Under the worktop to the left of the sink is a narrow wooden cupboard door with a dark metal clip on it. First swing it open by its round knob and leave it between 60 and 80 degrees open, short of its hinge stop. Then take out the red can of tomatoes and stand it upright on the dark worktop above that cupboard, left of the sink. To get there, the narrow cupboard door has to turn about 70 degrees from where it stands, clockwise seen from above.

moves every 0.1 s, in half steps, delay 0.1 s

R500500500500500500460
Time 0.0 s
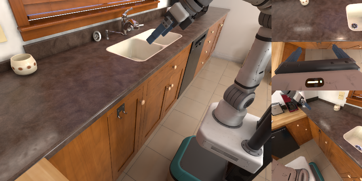C537 R516547383444579526549506587110e631526405

R500506503500500500460
R501518506502500501460
R501538514504502501463
R504562521506504502500
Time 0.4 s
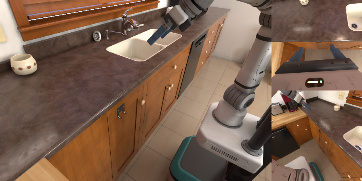C537 R516549384444578527549505587090e631526405

R502584530507506503500
R505600535509506505500
R505608538509504505500
R505608538508504506500
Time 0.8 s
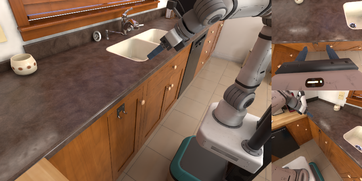C537 R517568390443575533552502585066e636526407

R504608539508504506500
R505608538506504505500
R507608539506504505500
R509608540506504505500
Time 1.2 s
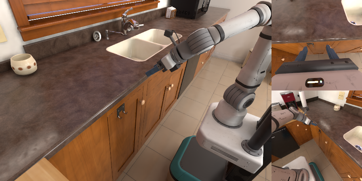C537 R518590398441571538554500584066e637526408

R507608542506504505500
R506606543505504504500
R509606543507502501500
R510606544508502499500
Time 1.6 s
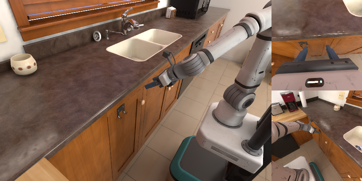C537 R519613407440567543556498583066e633526406

R512606546511502499500
R514606547514502496500
R514604547516500493500
R512600548519500489500
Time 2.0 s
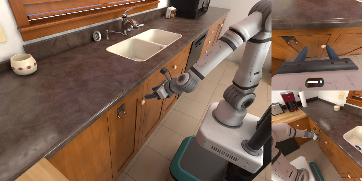C537 R522635416442565549557489582066e620528403

R512588543520498491500
R511572537519498492500
R509552528514498496500
R506534518508500496500
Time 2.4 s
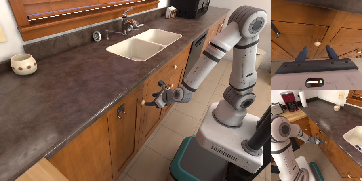C537 R525653425445561557555475580066e601534401

R504516508505500497500
R502504504
hold
hold
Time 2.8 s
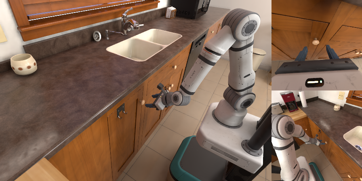C537 R525656427446560559554472579066e596536400

R500502500
R493508505
R486516514
R474530525
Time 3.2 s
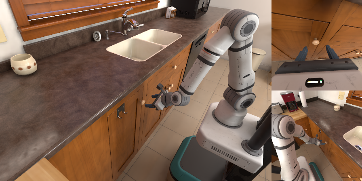C537 R524657428446560559554472579066e595537400

R465538531499500502500
R462542534
R468536533
R476528527
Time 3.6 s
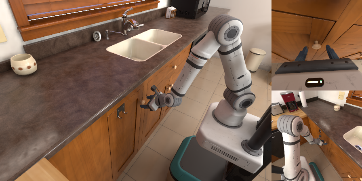C537 R517665434446561558555472579066e585542403

R483518517
R494508508
hold
hold
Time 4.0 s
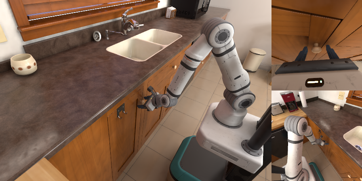C537 R515669437446561558554472579066e579546405

hold
R500500500500500500460
R500500500500500500460
R500500500500500500460
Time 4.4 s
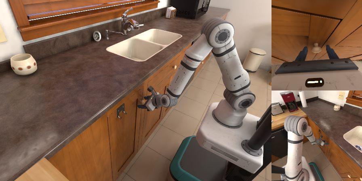C537 R515669437446560558554472579056e579546405

R500500500500500500460
R500500500500500500460
R500498500500500500462
hold
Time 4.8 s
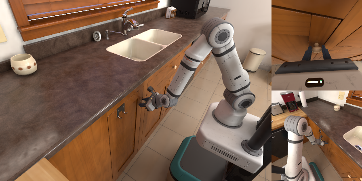C537 R515669437446561558554472579034e579546405

hold
R502498501500502500500
R504498498500504500500
R509498495500506500500
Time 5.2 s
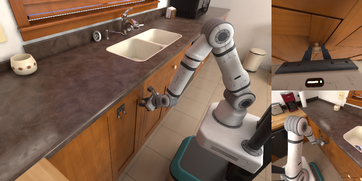C537 R515669437446561558554472579034e579546405

R518498487500510500500
R530498478500516500500
R539498467502520501500
R545498460502524501500
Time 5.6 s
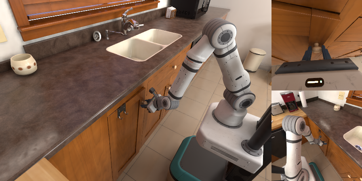C537 R519669433451561562561472574034e580545402

R551498446500528500500
R557498436500532500500
R557498426500536500500
R555500416498538499500
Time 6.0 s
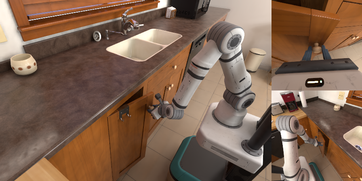C537 R530669422466560572576472559034e581546391

R550500409498538499500
R545500406498538499500
R537500404498536499500
R531500401498536499500
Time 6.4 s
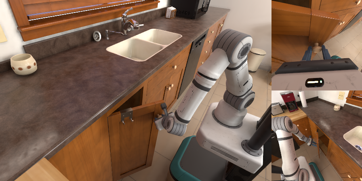C537 R540669403489560579590472534034e582549378

R523500398500536500500
R517498396500536500500
R509498397497536500500
R502498399497536500500
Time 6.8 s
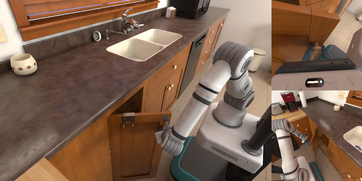C537 R544669382512560579596472507034e581556367

R495498404497534500500
R492498411500532500500
R489498427500526500500
R490498443499520502500
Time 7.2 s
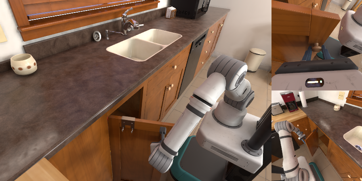C537 R542669363531560574594472482034e576565360

R495498462497514500500
R496498476499510502500
R500498487500506500500
hold
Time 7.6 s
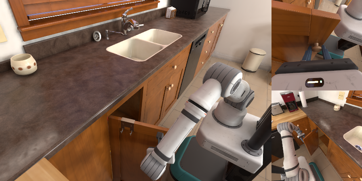C537 R540669356539560570592472473034e573570358

hold
hold
R503498500500500500540
R503496497500500500540
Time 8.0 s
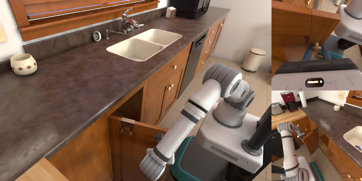C537 R540669356539560570592472473034e573571357

R503496497500500500540
R497496497500500500540
R495492493500500500540
R493482487500498503540
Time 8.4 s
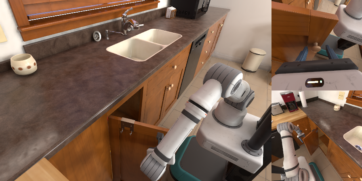C537 R540668355539560570592472473067e573571357

R495462478504494508538
R501442473504488514500
R510426478505480519500
R517416485507476523500
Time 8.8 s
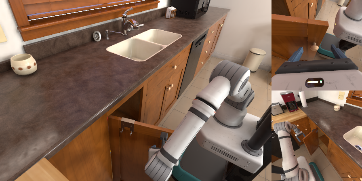C537 R540659350530561573595479478103e577567356

R517412498508472522500
R514414511508468519500
R506418531509466515500
R495426547508466512500
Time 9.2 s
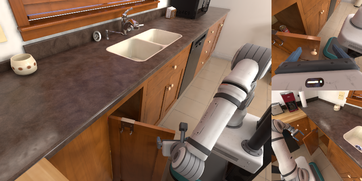C537 R543639352501560580600496502110e594550361

R482444570508466509500
R472460588509464508500
R468478600511466506500
R464494602511466506500
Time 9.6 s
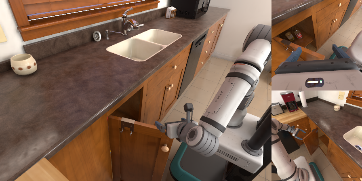C537 R539630366480555581597501524110e601542370

R460508604509468505500
R460518604507468503500
R460528601506468505500
R461534597508468506500
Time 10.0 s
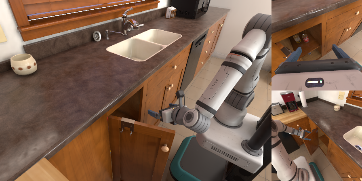C537 R531632388460549577589501546110e605536381

R459542593509468505500
R457550589509470505500
R456556580507470503500
R459558570505470504500
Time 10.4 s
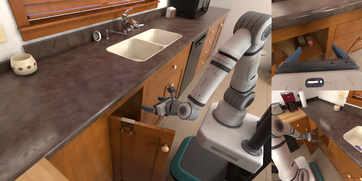C537 R522641406442543569577501564110e601536388

R466554558505474504500
R474546545503480503500
R482532529502488501500
R488518518502492501500
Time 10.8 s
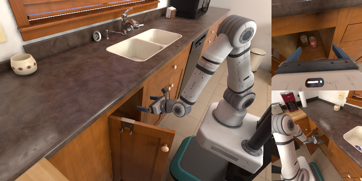C537 R516652417430540559565500576110e590540392

R494508508
hold
R500500500
hold
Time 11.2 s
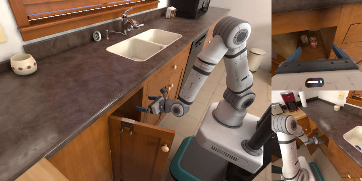C537 R515653419429540558563500578110e587542394

hold
R500506500
R500514500e500514500
R500526500e503526500
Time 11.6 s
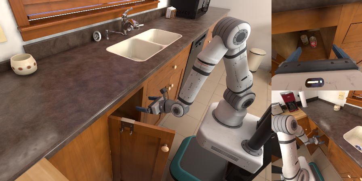C537 R515654419429540558563500578110e586542394

R502536501e504538501
R500544500e500544500
R500552500e494550498
R500554500e491550498
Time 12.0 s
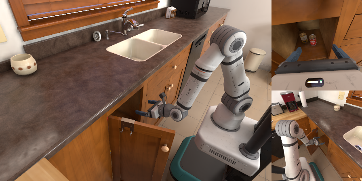C537 R515662419429540558563500578110e586550394

R500552500e493548497
R500542500e500544500
R501540498e503542500
R501542498e503542500
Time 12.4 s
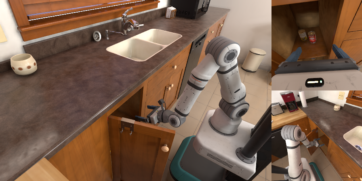C537 R515672419429540558563500578110e585560393

R500546500e500544500
R500544500e500544500
R500542500e502542501
R500542500e500542500
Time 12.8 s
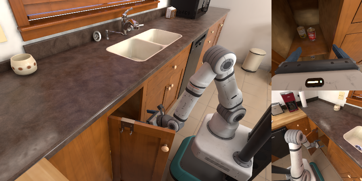C537 R515682419429540558563500578110e585569393

R500540500e502542501
R500542500e502542501
R500544500e500544500
R500544500e500544500
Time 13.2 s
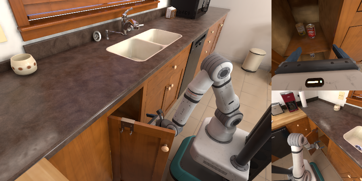C537 R515691419429540558563500578110e585578393

R500544500e500544500
R500542500e502544501
R500544500e500544500
R500542500e500544500
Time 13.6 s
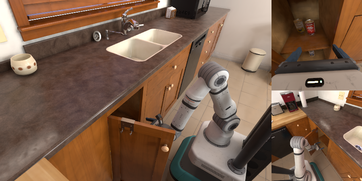C537 R515700419429540558563500578110e585587393

R500540500e502542501
R500532500e510536503
R500522500e512526504
R502512501e506514502
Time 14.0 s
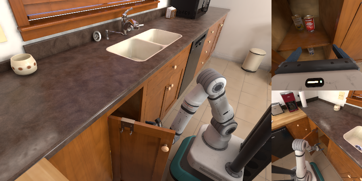C537 R515708419429540558563500578110e586596393

hold
R500500500
hold
hold
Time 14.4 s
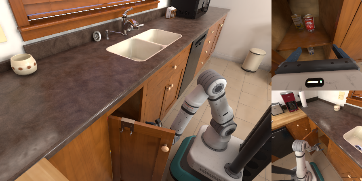C537 R515708419429540558563500578110e587597394

R492500504
R480500509
R461498517498502499500
R444496524
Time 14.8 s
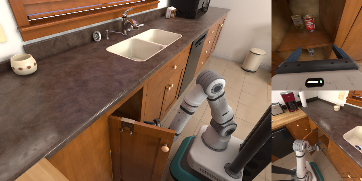C537 R512708420429540558563500578110e586598394

R427496533498502496500
R413494541498502496500
R405492544497504497500
R407494546
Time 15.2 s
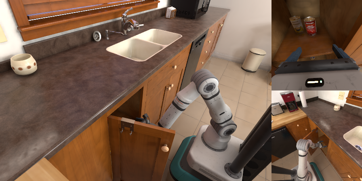C537 R496707428431542559565500576110e581600399

R408494547497502497500
R408494547
R412494545498502499500
R419494543500502497500
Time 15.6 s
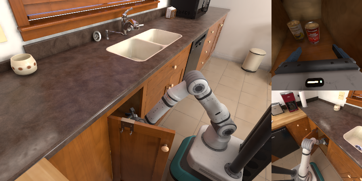C537 R476706437433544559566500575110e574605405

R431494537498500499500
R446496528
R464498520498500499500
R478498511
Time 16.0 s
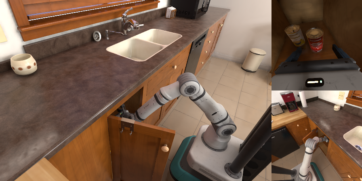C537 R463705444434546559567500575110e567611409

R491498505
hold
hold
hold
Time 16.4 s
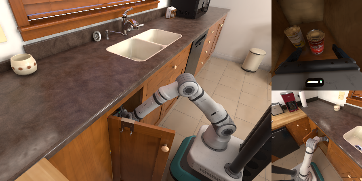C537 R461705446434546559567500575110e566612410

R495504503
R487508510
R475516521
R465520531
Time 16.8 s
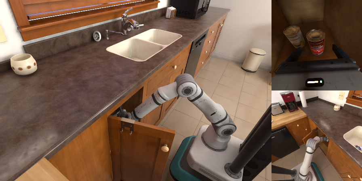C537 R458707448434546559567500575110e564615411

R458528536500498503500
R458526536
R462526534
R466522529500500500500
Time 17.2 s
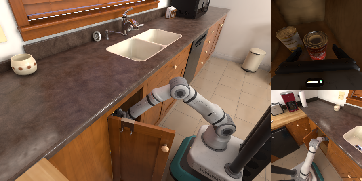C537 R451712454433545559566500575110e559621414

R476516520
R486510514
hold
hold
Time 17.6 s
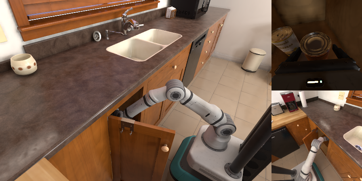C537 R446715458433546559566500575110e555626417

hold
hold
R498500499500500500460
R498500499500500500460
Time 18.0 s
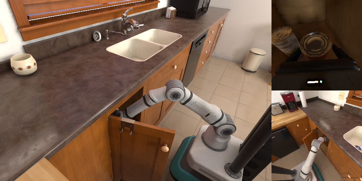C537 R446715458433545559566500575110e555627417

R500500500500500500460
R502498501500500500460
R500498500500500500460
R500500500500500500460
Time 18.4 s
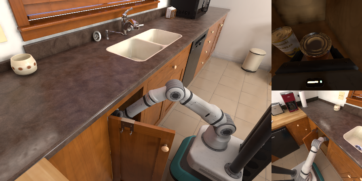C537 R446715458433546559566500575082e555627417

R500500500500500500460
R500500500500500500490
R501500498500500500490
R503492497500500500490
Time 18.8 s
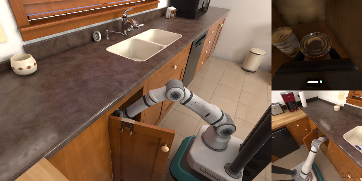C537 R446715458433546559566500575075e555627417

R508482493
R522470482
R539460467
R560458451
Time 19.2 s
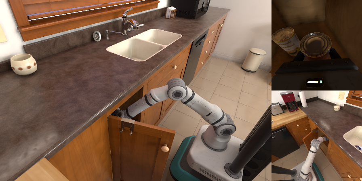C537 R449712456433546559566500575075e557624416

R576458441
R587458437
R589458438
R590454439500500500500
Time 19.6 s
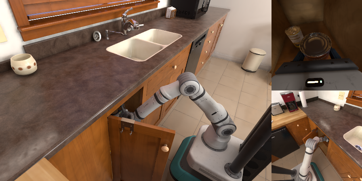C537 R465704444433546558566500575075e568611410

R589448441
R586440444500498500500
R582436446
R580428449500496500500
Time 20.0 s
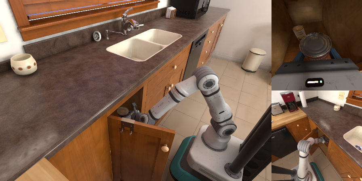C537 R483693431432546558565500576075e583598404

R577422452
R572416455500496500500
R566412456500496500500
R561406457500494500500
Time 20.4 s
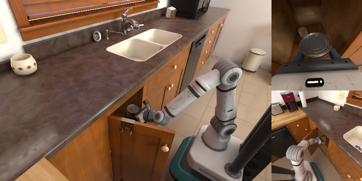C537 R499677421431546556563500578075e604588402

R555402460
R550398463500496500500
R545394464500494500500
R538390466500494500500
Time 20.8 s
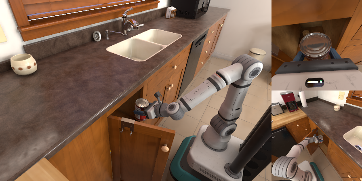C537 R510657413429546553560500580075e626582405

R529388470500494500500
R521384474500494500500
R516382477500494500500
R509380482500494500500
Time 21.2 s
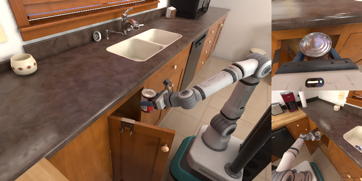C537 R516634407427546550556500583075e641581409

R502380488499494502500
R490382497499494502500
R476386504500494500500
R457394514502494501500
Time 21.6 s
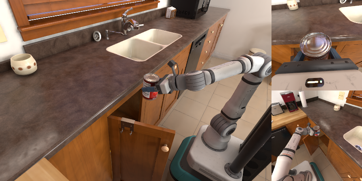C537 R515610405425546547553500585075e647582412

R440404523502494501500
R423424535502494501500
R412442545
R406464553500496503500
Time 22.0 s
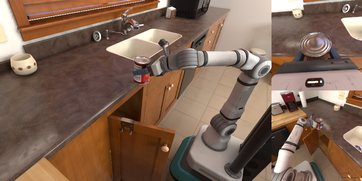C537 R502592411423547544549500587075e638581408

R401480556500496503500
R401494559500496503500
R402506557502496501500
R413520553502496501500
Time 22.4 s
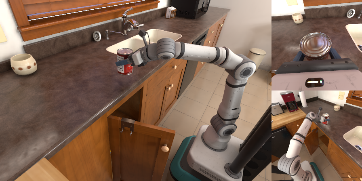C537 R481589423422546542547500588075e620583406

R424532547502496501500
R448542533
R471546517499498502500
R489536504
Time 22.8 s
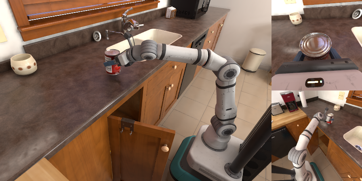C537 R467597432421546540545499589075e606587408

R497524500
R501510498
R503502500
hold
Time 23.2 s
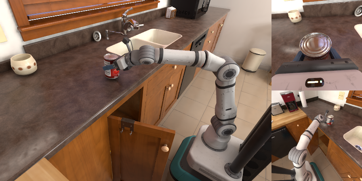C537 R466601432420546539544500590075e605587409

hold
hold
R501502498
R501506498
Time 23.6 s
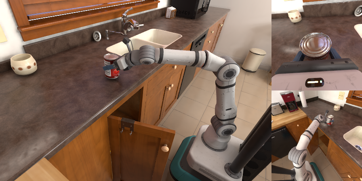C537 R466601432420546539544500590075e605587409

R500508500
R502508501
R502508501
R501508498
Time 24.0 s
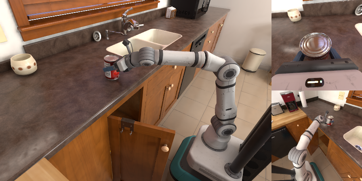C537 R466603432420545539544500590075e606587409

R500498500500500500500
hold
hold
R503498500
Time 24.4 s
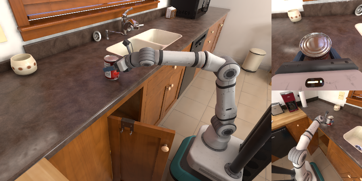C537 R466603432420545539544500590075e606587409

hold
hold
R501498498500500500535
R500500500500500497500
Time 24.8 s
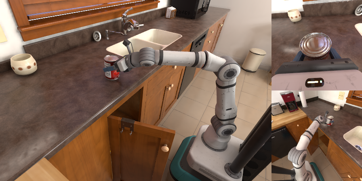C537 R466603432420545539544500590075e606587409

hold
R500502500
hold
hold
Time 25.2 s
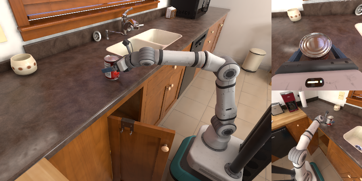C537 R466604432420546539544500590107e605587409

hold
R504496498
R512492494
R527484486
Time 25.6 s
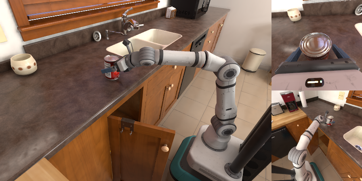C537 R467603432420546539544500590110e606587409

R542476480
R558464472
R572456465
R575454461
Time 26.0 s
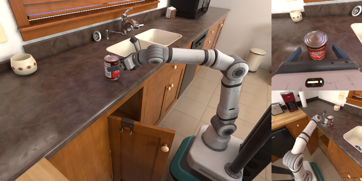C537 R478596426420546539544500590110e617584407

R574456465500500500500
R564462469
R553468473
R536478480
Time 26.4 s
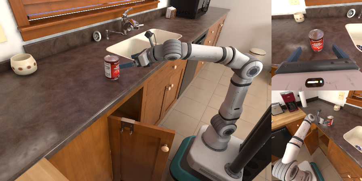C537 R491589420420545539544500590110e627582407

R524486489
R511492496
R504498498
hold
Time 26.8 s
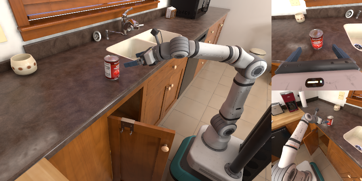C537 R495586418420546539544500590110e632582407

hold
hold
hold
hold
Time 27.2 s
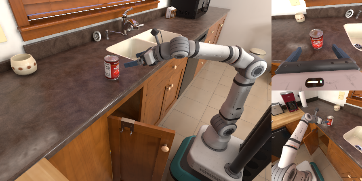C537 R495586418420546539544500590110e632582407

hold
hold
hold
hold
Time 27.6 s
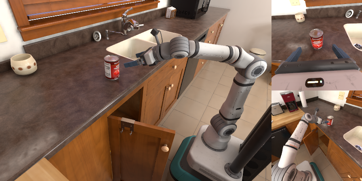C537 R495586418420546539544500590110e632582407

hold
hold
hold
hold
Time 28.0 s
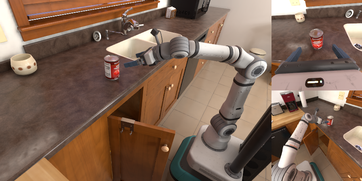C537 R495586418420546539544500590110e632582407

hold
hold
hold
hold
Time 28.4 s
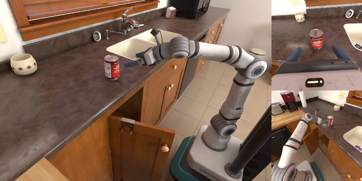C537 R495586418420546539544500590110e632582407

done
